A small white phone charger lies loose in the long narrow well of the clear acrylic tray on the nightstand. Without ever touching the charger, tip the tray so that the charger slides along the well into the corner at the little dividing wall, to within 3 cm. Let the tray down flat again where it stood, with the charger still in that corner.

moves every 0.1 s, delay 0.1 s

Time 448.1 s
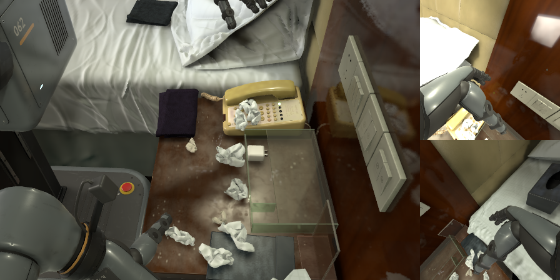C548 R491626306551562560545541420096t517487622i529606624m506607625r482607621e371616289 L520598424564558450440498420096t517513622i529394623m506393625r482393621e444516487

hold
Lm500502500
Lm500519499r501511501
Lm500544486r504542495
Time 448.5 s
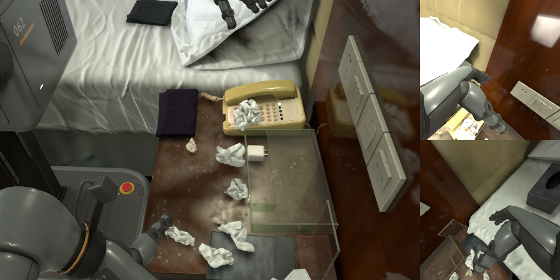C548 R491626306551562560545541420096t517487622i529606624m506607625r482607621e371616289 L520598424564558450440498420096t517513622i529394623m506395625r482393621e444516487

Li500501500m500555464r505563468
Lm500542457r504552450
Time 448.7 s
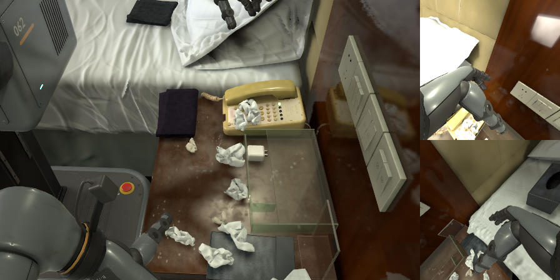C548 R491626306551562560545541420096t517487622i529606624m506607625r482607621e371616289 L520598424564558450440498420086t517513622i529394624m506426617r485422620e444516487

Lm500519469r501524457
hold
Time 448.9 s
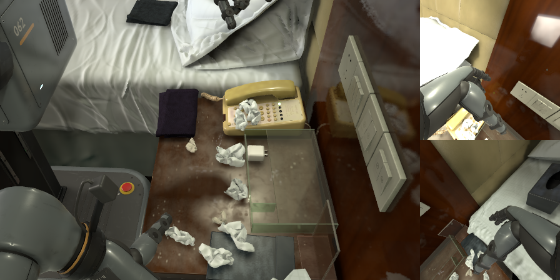C548 R491626306551562560545541420096t517487622i529606624m506607625r482607621e371616289 L520598424564558450440498420072t517513622i529395624m506454586r487459583e444516487

Lm500501494r500501493
Li500501501m500500495r500500495
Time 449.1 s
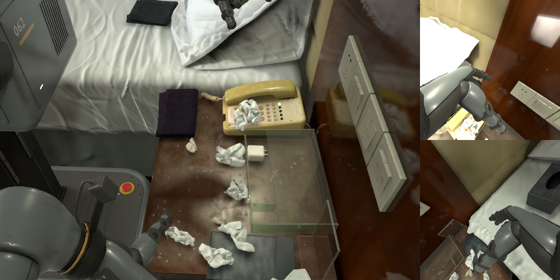C548 R491626306551562560545541420096t517487622i529606624m506607625r482607621e371616289 L520598424564558450440498420071t517513622i529395624m506456579r487460572e444516487

L500501500t500494502i499511502r500499496
L501502500t500489502i498517500e504504503
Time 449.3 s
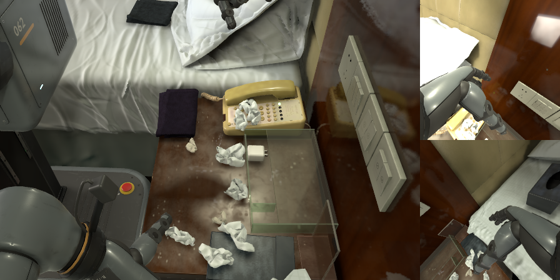C548 R491626306551562560545541420096t517487622i529606624m506607625r482607621e371616289 L520598424564558450440498420071t517513622i529396624m506456576r487461568e444516487

L501502500t500488501e505505504
Lt500489499i499510492
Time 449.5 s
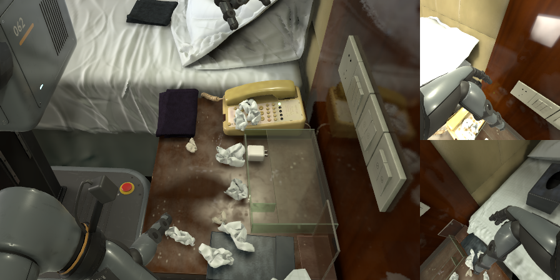C548 R491626306551562560545541420096t517487622i529606624m506607625r482607621e371616289 L520598424564558450440498420056t517505624i528409625m506456575r487460567e445517487

Lt500490494i500507490
Lt500488487i500503493
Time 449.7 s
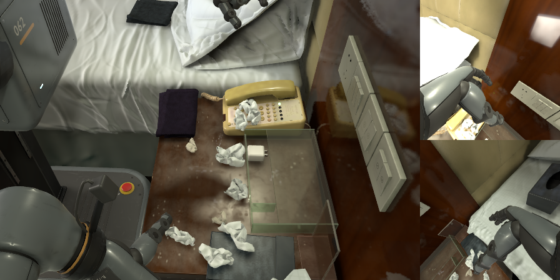C548 R491626306551562560545541420096t517487622i529606624m506607625r482607621e371616289 L520598424564558450440498420043t517496622i527417618m506456575r487460567e445517488

Lt500493491i500503493
Lt500497493i500503495
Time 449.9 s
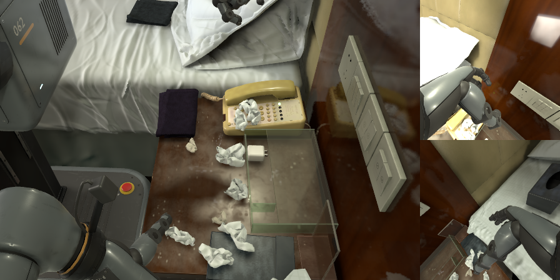C548 R491626306551562560545541420096t517487622i529606624m506607625r482607621e371616289 L520598424564558450440498420035t517489614i527418614m506456575r487460567e445517488

L499502499499500501500t500499500i500502499
L498507496497500503500t500492499i499507499m500500498r500500498
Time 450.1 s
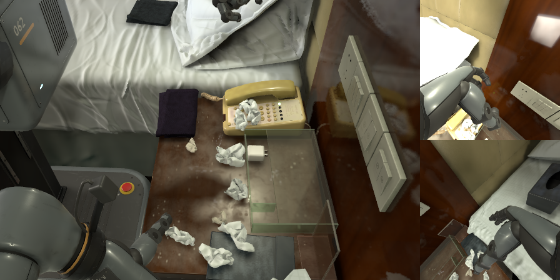C548 R491626306551562560545541420096t517487622i529606624m506607625r482607621e371616289 L520599424564558450440497420034t517489612i527420612m506456575r487460567e445517488

L498512494495500506500t500499500i500501500m500501500r500500499
L497516492492499509500t500495499i500505498m500500499r500500498
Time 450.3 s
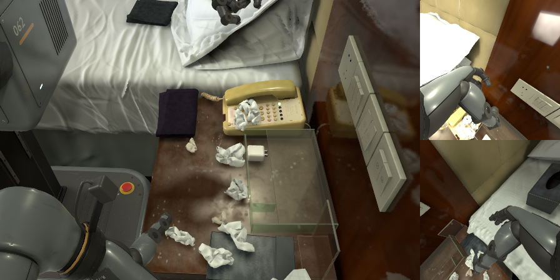C548 R491626306551562560545541420096t517487622i529606624m506607625r482607621e371616289 L519600423563559449440494420029t517485613i527423612m506456574r487459566e446517488

L495520489490499511500t500493498i499507497m500500497r500500497
L493524486488499513500t500491498m500500497
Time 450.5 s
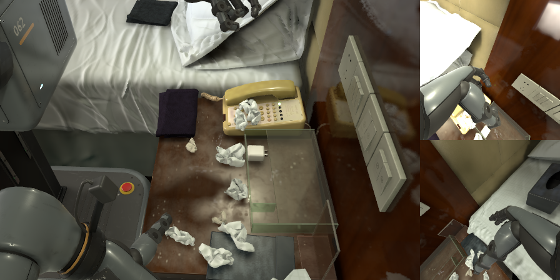C548 R491626306551562560545541420096t517487622i529606624m506607625r482607621e371616289 L518604420559560445442484420027t517484612i527425611m506456574r487459565e448519488

L490526483485498515500t500504498i501494501m500500502r500500502
L488528480483497518500t500508499
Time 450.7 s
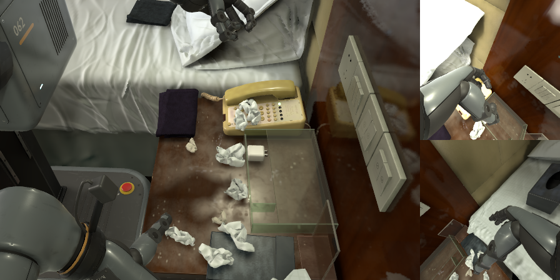C548 R491626306551562560545541420096t517487622i529606624m506607625r482607621e371616289 L516610417553560440445470422019t517478611i526430609m506456572r487459563e451520488

L487528477481496520500
L485528474478494521500r500500501
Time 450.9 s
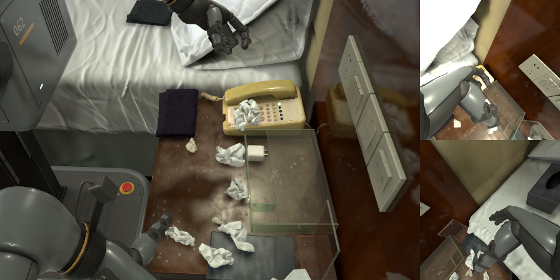C548 R491626306551562560545541420096t517487622i529606624m506607625r482607621e371616289 L513616412547558433453452426029t517485610i527422611m506456575r487460566e455523488

L485526471476492522500e521523506
L485523469473491524500e520528508
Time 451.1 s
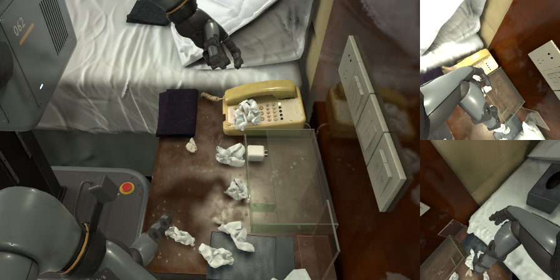C548 R491626306551562560545541420096t517487622i529606624m506607625r482607621e371616289 L510622405542553426466433433032t517487610i527421611m506456575r487460567e460527488

L486518467471489526500e519530508
L489513466470486526500e519532507
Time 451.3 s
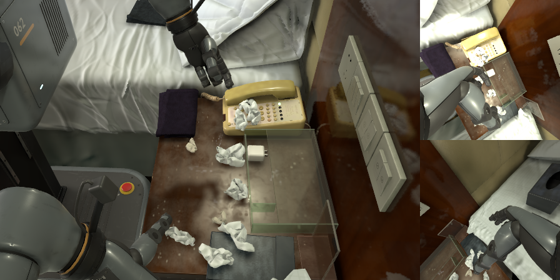C548 R491626306551562560545541420096t517487622i529606624m506607625r482607621e371616289 L507627398539544419485416447032t517487610i527421611m506456575r487460567e464533489

L494509466469483527500e518535508
L499505469468481528500e515538509
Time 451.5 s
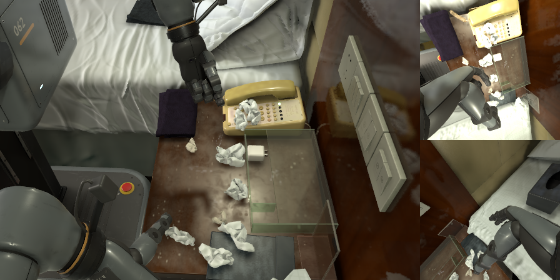C548 R491626306551562560545541420096t517487622i529606624m506607625r482607621e371616289 L505629390542533415508406468032t517487610i527421611m506456575r487460567e469539490

L506502471467478528500e513539510
L512498474466476528500
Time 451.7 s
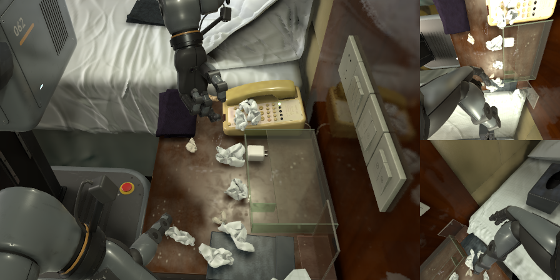C548 R491626306551562560545541420096t517487622i529606624m506607625r482607621e371616289 L505630383550522416532405494032t517487610i527421611m506456575r487460567e472547492

L516495478465474529500
L519493482464472530500
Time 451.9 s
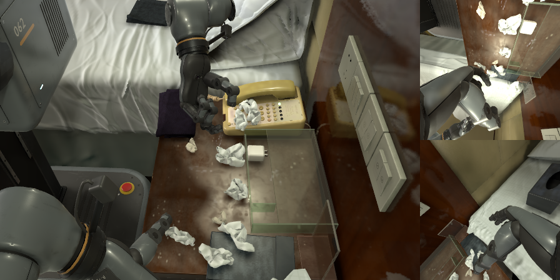C548 R491626306551562560545541420096t517487622i529606624m506607625r482607621e371616289 L509629378562513423549417525032t517487610i527421611m506456575r487460567e475556493

L520492485464471531500
L522490489463471532500
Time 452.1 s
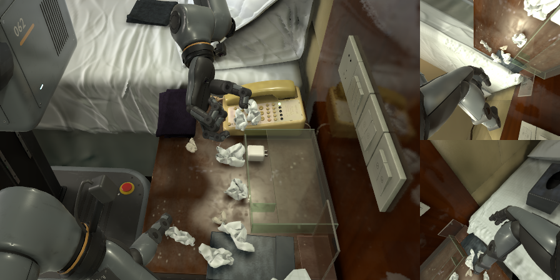C548 R491626306551562560545541420096t517487622i529606624m506607625r482607621e371616289 L514627374576509435556440557032t517487610i527421611m506456575r487460567e476565495

L524490495462471533500
L526492503461470534500
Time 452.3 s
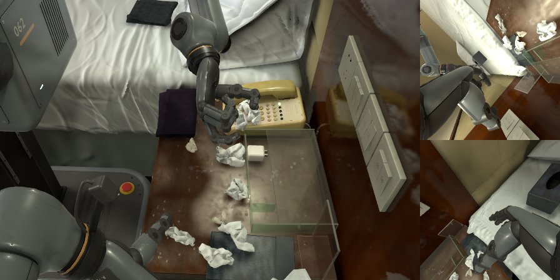C548 R491626306551562560545541420096t517487622i529606624m506607625r482607621e371616289 L519625373586513451551474582032t517487610i527421611m506456575r487460567e477575495

L526496510462469533500
L527502517464469533500
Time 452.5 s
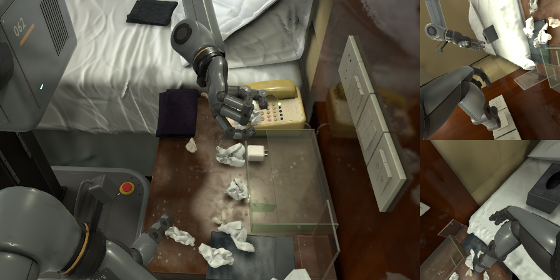C548 R491626306551562560545541420096t517487622i529606624m506607625r482607621e371616289 L525624375591524466532511594032t517487610i527421611m506456575r487460567e476586496

L527508524466470530500e484544502
L525515531468470528500e480544502
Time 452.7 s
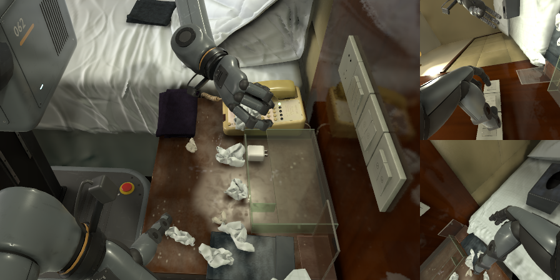C548 R491626306551562560545541420096t517487622i529606624m506607625r482607621e371616289 L531626379589539479504540591032t517487610i527421611m506456575r487460567e474595497

L522521536470470526500
L518524536474471524500
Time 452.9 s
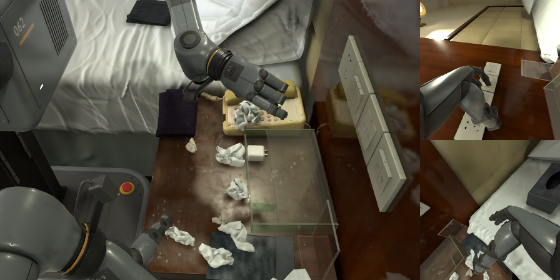C548 R491626306551562560545541420096t517487622i529606624m506607625r482607621e371616289 L537632389581557489466561572032t517487610i527421611m506456575r487460567e467608497

L513527536477472521500
L509528536480474519500
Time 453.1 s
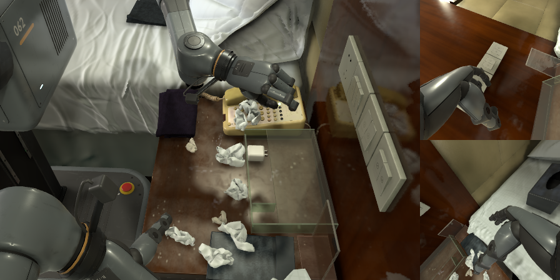C548 R491626306551562560545541420096t517487622i529606624m506607625r482607621e371616289 L540636395574566493448564556032t517487610i527421611m506456575r487460567e465611497

L505527533483477516500e481524499
L501525529486480514500
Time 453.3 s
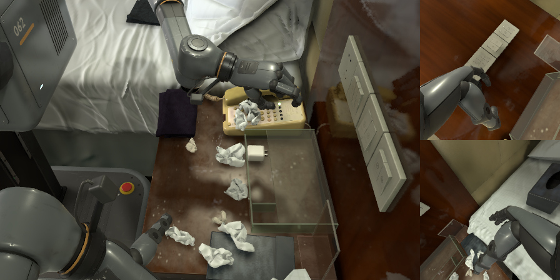C548 R491626306551562560545541420096t517487622i529606624m506607625r482607621e371616289 L541643403566575496430562535032t517487610i527421611m506456575r487460567e461616498

L499523525489483511500
L498518520492486509500
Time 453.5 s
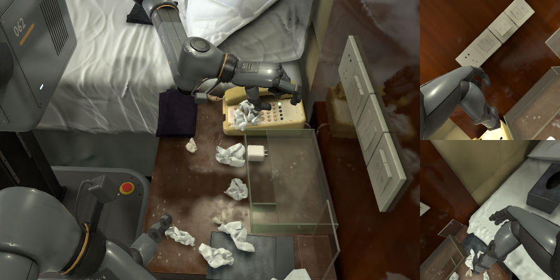C548 R491626306551562560545541420096t517487622i529606624m506607625r482607621e371616289 L541648409558581497420558518032t517487610i527421611m506456575r487460567e457621497

L498513515495489507500
L499507509497494503500
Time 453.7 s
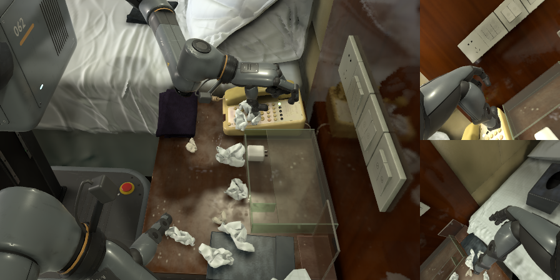C548 R491626306551562560545541420096t517487622i529606624m506607625r482607621e371616289 L540652413553585498416553507032t517487610i527421611m506456575r487460567e454623497

L499504504499497501500
hold
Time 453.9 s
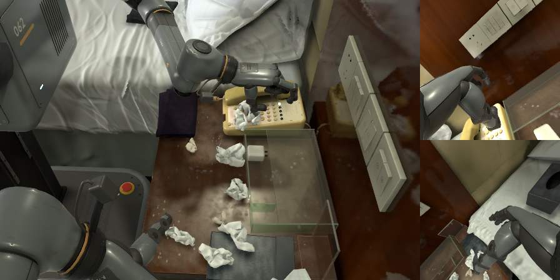C548 R491626306551562560545541420096t517487622i529606624m506607625r482607621e371616289 L540654415552586498414552503032t517487610i527421611m506456575r487460567e453624497

hold
L500506499
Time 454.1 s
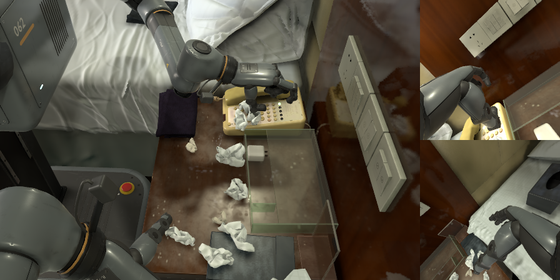C548 R491626306551562560545541420096t517487622i529606624m506607625r482607621e371616289 L540654415552586499414552502032t517487610i527421611m506456575r487460567e453624497

L500514499
L499522498500499500500
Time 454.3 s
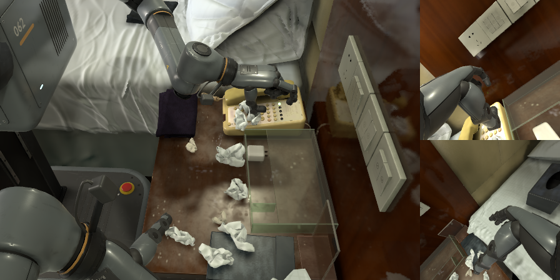C548 R491626306551562560545541420096t517487622i529606624m506607625r482607621e371616289 L540656415552586499414552502032t517487610i527421611m506456575r487460567e453625497

L499528498
L499530499500499500500
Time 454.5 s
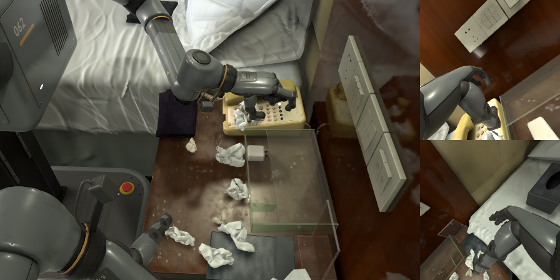C548 R491626306551562560545541420096t517487622i529606624m506607625r482607621e371616289 L539661414552586499414552502032t517487610i527421611m506456575r487460567e452627496

L500530500e497507494
L500527499
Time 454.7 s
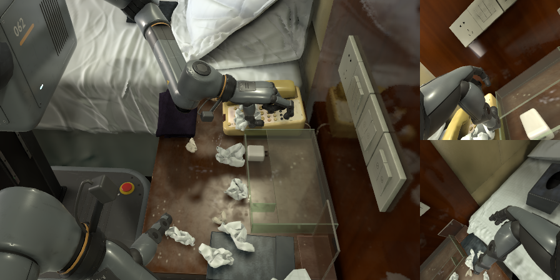C548 R491626306551562560545541420096t517487622i529606624m506607625r482607621e371616289 L539668414552586500414552501032t517487610i527421611m506456575r487460567e451629494

L501523500
L502520500
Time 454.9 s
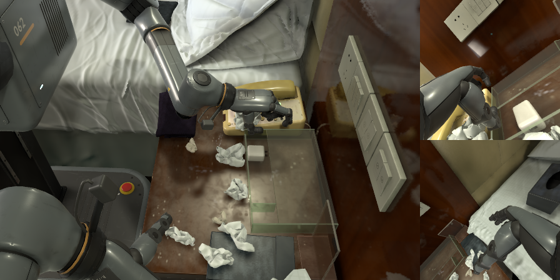C548 R491626306551562560545541420096t517487622i529606624m506607625r482607621e371616289 L539673414552586500414552501032t517487610i527421611m506456575r487460567e450630493

L504516500
L506512500
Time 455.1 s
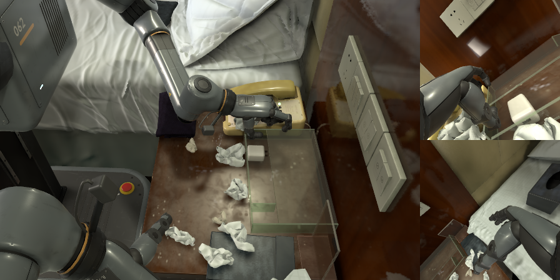C548 R491626306551562560545541420096t517487622i529606624m506607625r482607621e371616289 L540678414552586500414552501032t517487610i527421611m506456575r487460567e450632491

L508508500
L509504500
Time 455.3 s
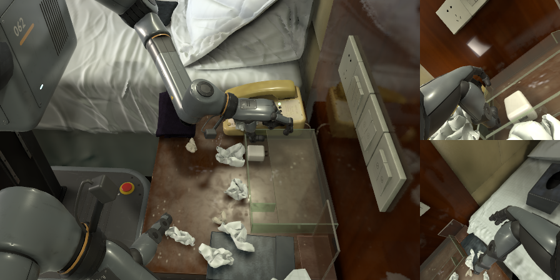C548 R491626306551562560545541420096t517487622i529606624m506607625r482607621e371616289 L541680414552586500414552501032t517487610i527421611m506456575r487460567e450633490

L510500501
L509498501
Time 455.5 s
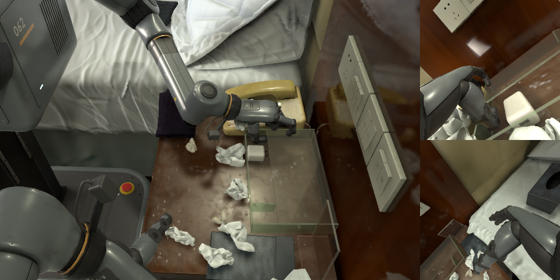C548 R491626306551562560545541420096t517487622i529606624m506607625r482607621e371616289 L543681414552586500414552502032t517487610i527421611m506456575r487460566e451633489

L506497500e506496499
L503497500
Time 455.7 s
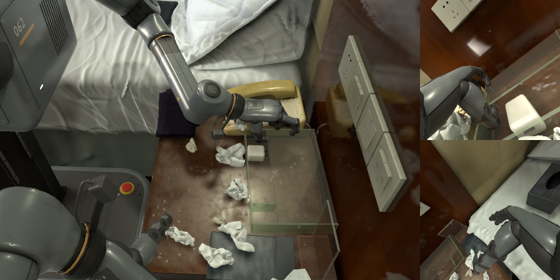C548 R491626306551562560545541420096t517487622i529606624m506607625r482607621e371616289 L545680414552586500414552501032t517487610i527421611m506456575r487460567e452633489

hold
hold
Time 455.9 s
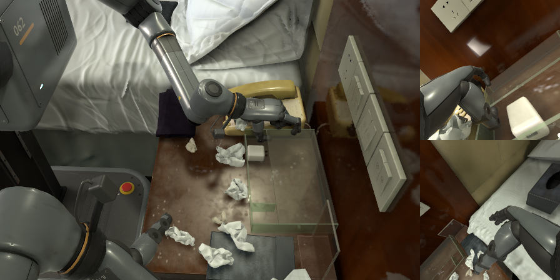C548 R491626306551562560545541420096t517487622i529606624m506607625r482607621e371616289 L546680414552586500414552502032t517487610i527421611m506456575r487460567e453632489

L500495500
L500490499502500500500
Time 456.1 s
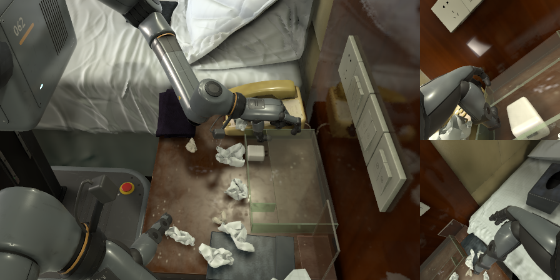C548 R491626306551562560545541420096t517487622i529606624m506607625r482607621e371616289 L546679414552586499414552501032t517487610i527421611m506456575r487460567e453631489

L500484497504500500500
L500480496505500500500
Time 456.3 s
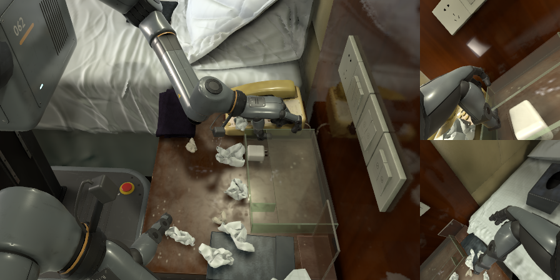C548 R491626306551562560545541420096t517487622i529606624m506607625r482607621e371616289 L546677414552586501414552503033t517488610i527421611m506456575r487460567e453631489

L500476495506500501500
L499474495507500501500t500499499
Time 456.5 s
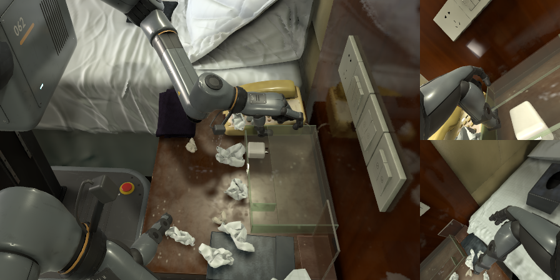C548 R491626306551562560545541420096t517487622i529606624m506607625r482607621e371616289 L546673413552586505414551505033t517488610i527421611m506456575r487460567e454631489

L499474494507500500500e512493497
L500475494507500500500e513493496
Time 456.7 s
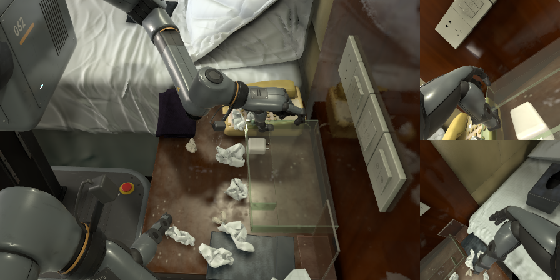C548 R491626306551562560545541420096t517487622i529606624m506607625r482607621e371616289 L546667412551585509414551507033t518488610i527421611m506456575r487460567e456629488

L500478494506500500500e511494495
L499482494505500500500t499498499
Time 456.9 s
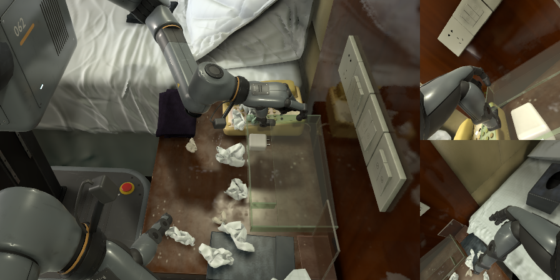C548 R491626306551562560545541420096t517487622i529606624m506607625r482607621e371616289 L546662411551585514414551510033t518488610i527421611m506456575r487460567e459628488

L499485494504500501500
L500488495503500501500
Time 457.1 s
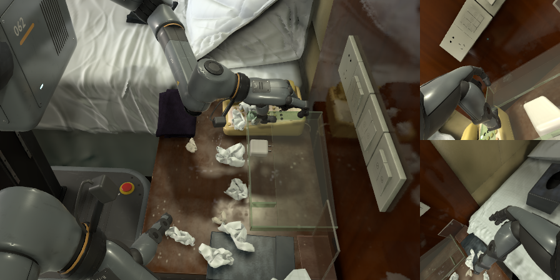C548 R491626306551562560545541420096t517487622i529606624m506607625r482607621e371616289 L546658409551584517414550512032t517487610i527421611m506456575r487460567e462627486

L500491497503500500500
L499493498
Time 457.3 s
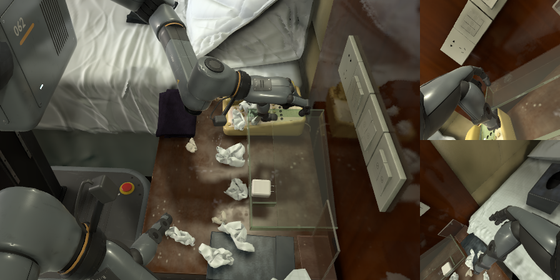C548 R491626306551562560545541420096t517487622i529606624m506607625r482607621e371616289 L546656409551584519414550513032t517487609i527421611m506456575r487460567e462627485

hold
L500498499
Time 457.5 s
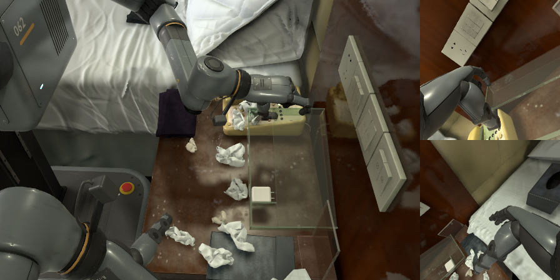C548 R491626306551562560545541420096t517487622i529606624m506607625r482607621e371616289 L546655408551584520414550513032t517486609i527421611m506456575r487460567e463626485

hold
Lt499500500
L499500500
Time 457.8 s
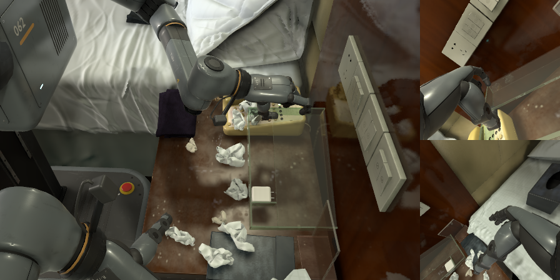C548 R491626306551562560545541420096t517487622i529606624m506607625r482607621e371616289 L546655408551584520414550513032t517486609i527421611m506456575r487460567e463626485

L499502501
L500504502499500500500
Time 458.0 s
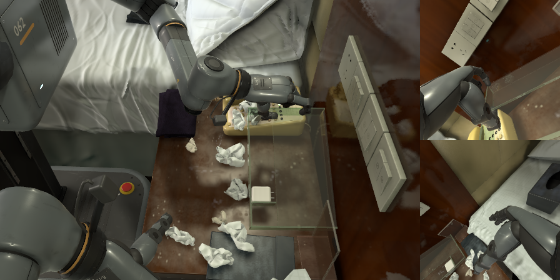C548 R491626306551562560545541420096t517487622i529606624m506607625r482607621e371616289 L546655408551584520414550513032t517487610i527421611m506456575r487460567e463626485

L500507504497500500500
L500511505496500500500t500499500
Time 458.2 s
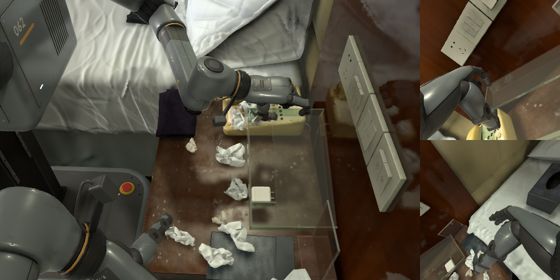C548 R491626306551562560545541420096t517487622i529606624m506607625r482607621e371616289 L546656409551584518414550513032t516487610i527421611m506456575r487460567e462627485

L500515507495500500500
L500518507494500500500t501499500
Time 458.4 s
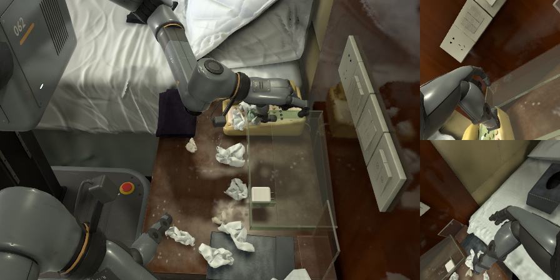C548 R491626306551562560545541420096t517487622i529606624m506607625r482607621e371616289 L546659410552584516414550511032t516487610i527421611m506456575r487460567e461627486

L500520506494500500500t501499499e493502505
L500522506494500500500
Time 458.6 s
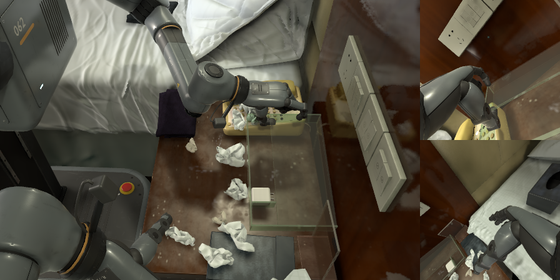C548 R491626306551562560545541420096t517487622i529606624m506607625r482607621e371616289 L546665412552585511414551508032t517487610i527421611m506456575r487460567e458628488

L500522505494500500500t501499499
L499522505494500501500
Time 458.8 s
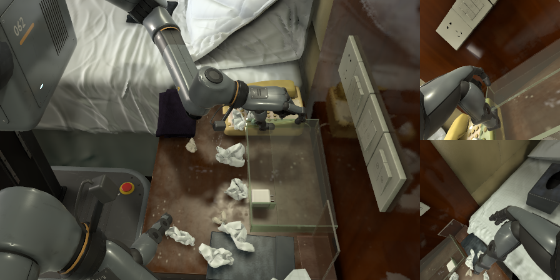C548 R491626306551562560545541420096t517487622i529606624m506607625r482607621e371616289 L546669413552585508414551506032t517487610i527421611m506456575r487460567e457629489

L500519504494500500500
L500517503495500500500
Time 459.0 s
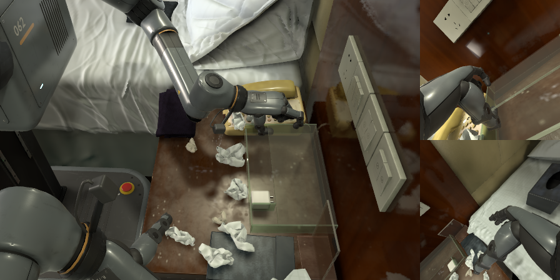C548 R491626306551562560545541420096t517487622i529606624m506607625r482607621e371616289 L546674413551586504414551504032t517487610i527421611m506456575r487460567e455630489

L500512502496500500500
L499509502497500500500
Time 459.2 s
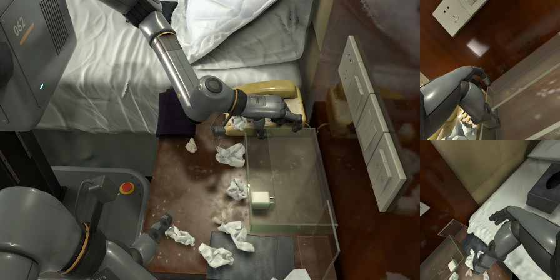C548 R491626306551562560545541420096t517487622i529606624m506607625r482607621e371616289 L546677414552586501414552502032t518487610i527421611m506456575r487460567e453631489

L499506501e501500500
L499506500
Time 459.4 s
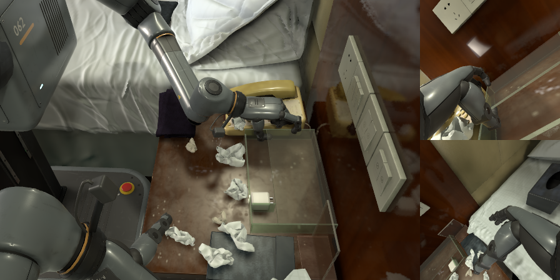C548 R491626306551562560545541420096t517487622i529606624m506607625r482607621e371616289 L546679414552585499415552501032t518486609i527421611m506456575r487460567e452632489

L500504500
Lt499501501
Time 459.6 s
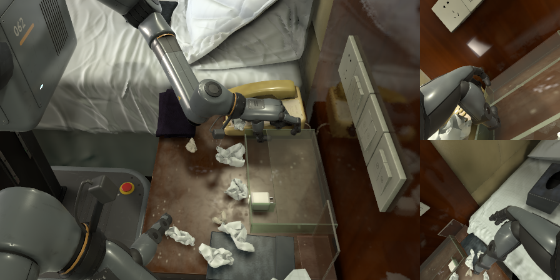C548 R491626306551562560545541420096t517487622i529606624m506607625r482607621e371616289 L546680414552585499415552501032t518486609i527421611m506456575r487460567e453632489

hold
hold
L494501500
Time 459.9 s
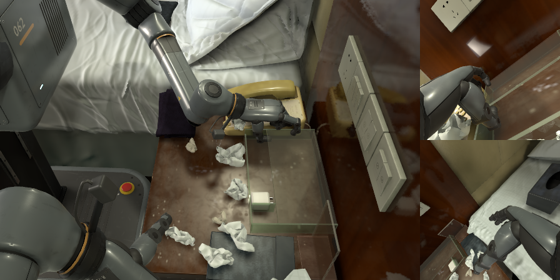C548 R491626306551562560545541420096t517487622i529606624m506607625r482607621e371616289 L546680414552586499414552501032t517487610i527421611m506456575r487460566e453632489

L489502500
L488498500
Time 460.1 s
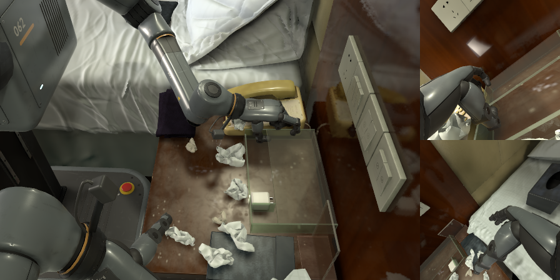C548 R491626306551562560545541420096t517487622i529606624m506607625r482607621e371616289 L545680414552586499414552501032t517487610i527421611m506456575r487460567e452632489

L489493500
L492487501
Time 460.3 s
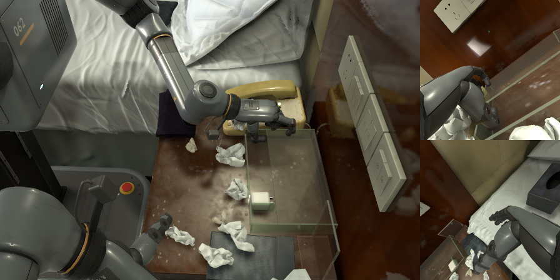C548 R491626306551562560545541420096t517487622i529606624m506607625r482607621e371616289 L542680414552586499414552501032t517487610i527421611m506456575r487460567e451633490

L495481500
L495474499e503492507
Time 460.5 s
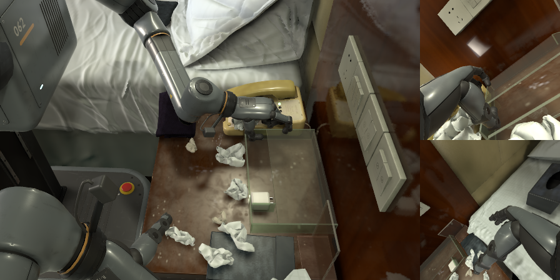C548 R491626306551562560545541420096t517487622i529606624m506607625r482607621e371616289 L540677414552586499414552501032t517487610i527421611m506456575r487460567e450632491

L494468500t500503504i500497504e504490508
L492464500t500508510i500491511e502491509
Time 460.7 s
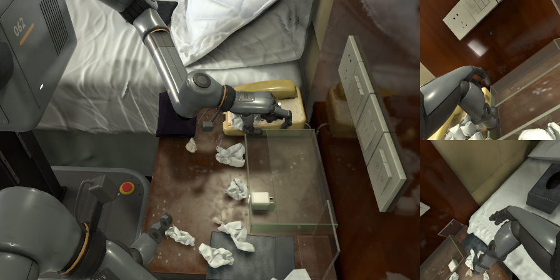C548 R491626306551562560545541420096t517487622i529606624m506607625r482607621e371616289 L539670414552586499415552501033t517487610i527420611m506456575r487460567e450629494

L487463500t500513513i501490513e500492509
L481465500t500516509i501486509e498494509
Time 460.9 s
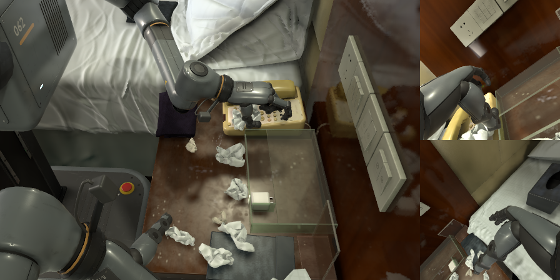C548 R491626306551562560545541420096t517487622i529606624m506607625r482607621e371616289 L537664414552586499414552501038t517491615i527416617m506456575r487460567e450628495

L476469500t500514503i501488503e496496508
L473473499t500511499i501488499e494497507
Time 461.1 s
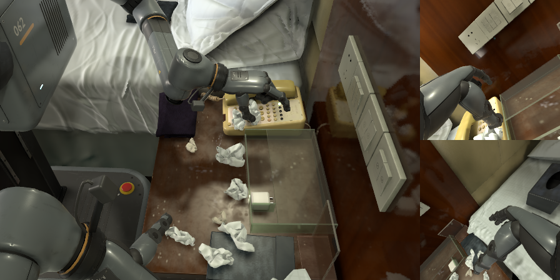C548 R491626306551562560545541420096t517487622i529606624m506607625r482607621e371616289 L533656414552586499414552501053t517501623i528407625m506456575r487460567e450627497

L474479499t501507498e494498505
L479487500t500504499
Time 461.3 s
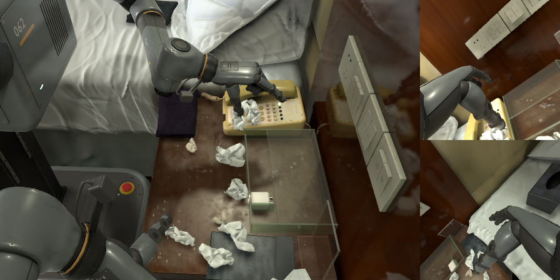C548 R491626306551562560545541420096t517487622i529606624m506607625r482607621e371616289 L527650414552586499414552501065t517509623i529399625m506456575r487460567e449626499

L485493500t500502499
L492496500
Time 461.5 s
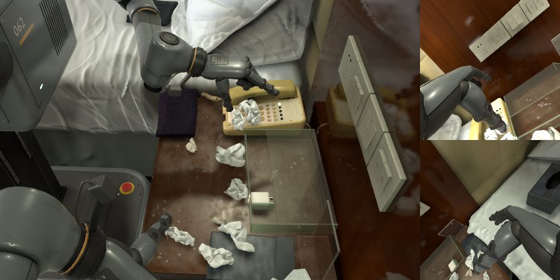C548 R491626306551562560545541420096t517487622i529606624m506607625r482607621e371616289 L522647414552586499414552501070t517512622i529395624m506456575r487460567e447626500

hold
hold
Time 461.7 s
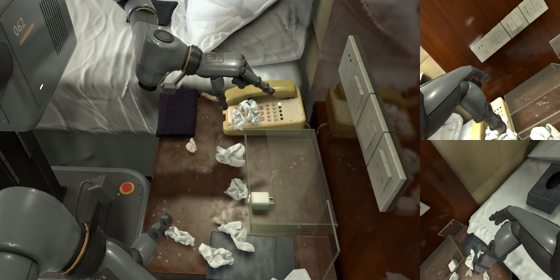C548 R491626306551562560545541420096t517487622i529606624m506607625r482607621e371616289 L520646413552586499414552501070t517512622i529395624m506456575r487460567e447626500

hold
hold
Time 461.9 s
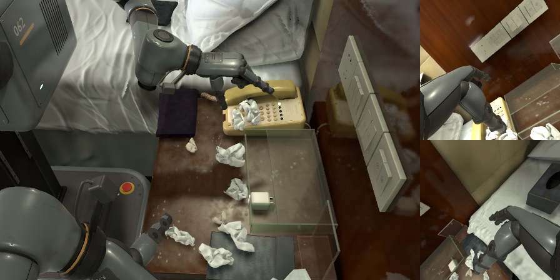C548 R491626306551562560545541420096t517487622i529606624m506607625r482607621e371616289 L520646414552586499414552501071t517513622i529395624m506456575r487460567e446626500

hold
hold
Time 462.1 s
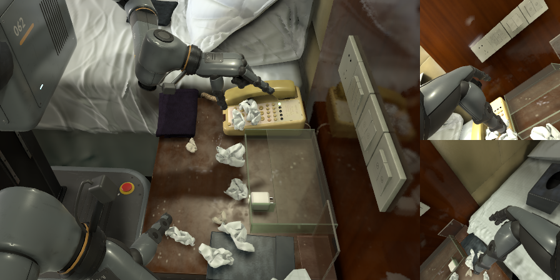C548 R491626306551562560545541420096t517487622i529606624m506607625r482607621e371616289 L520646414552586499414552501071t517513622i529395624m506456575r487460567e447626500

hold
hold
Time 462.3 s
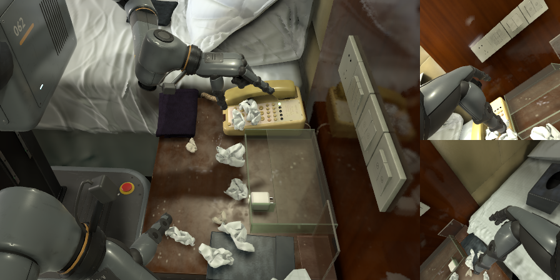C548 R491626306551562560545541420096t517487622i529606624m506607625r482607621e371616289 L520646413552586499414552501071t517513622i529395624m506456575r487460567e447626500

hold
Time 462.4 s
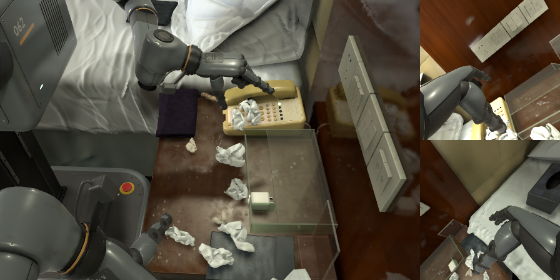C548 R491626306551562560545541420096t517487622i529606624m506607625r482607621e371616289 L520646413552586499414552501071t517513622i529395624m506456575r487460567e447626500

hold
hold
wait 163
done
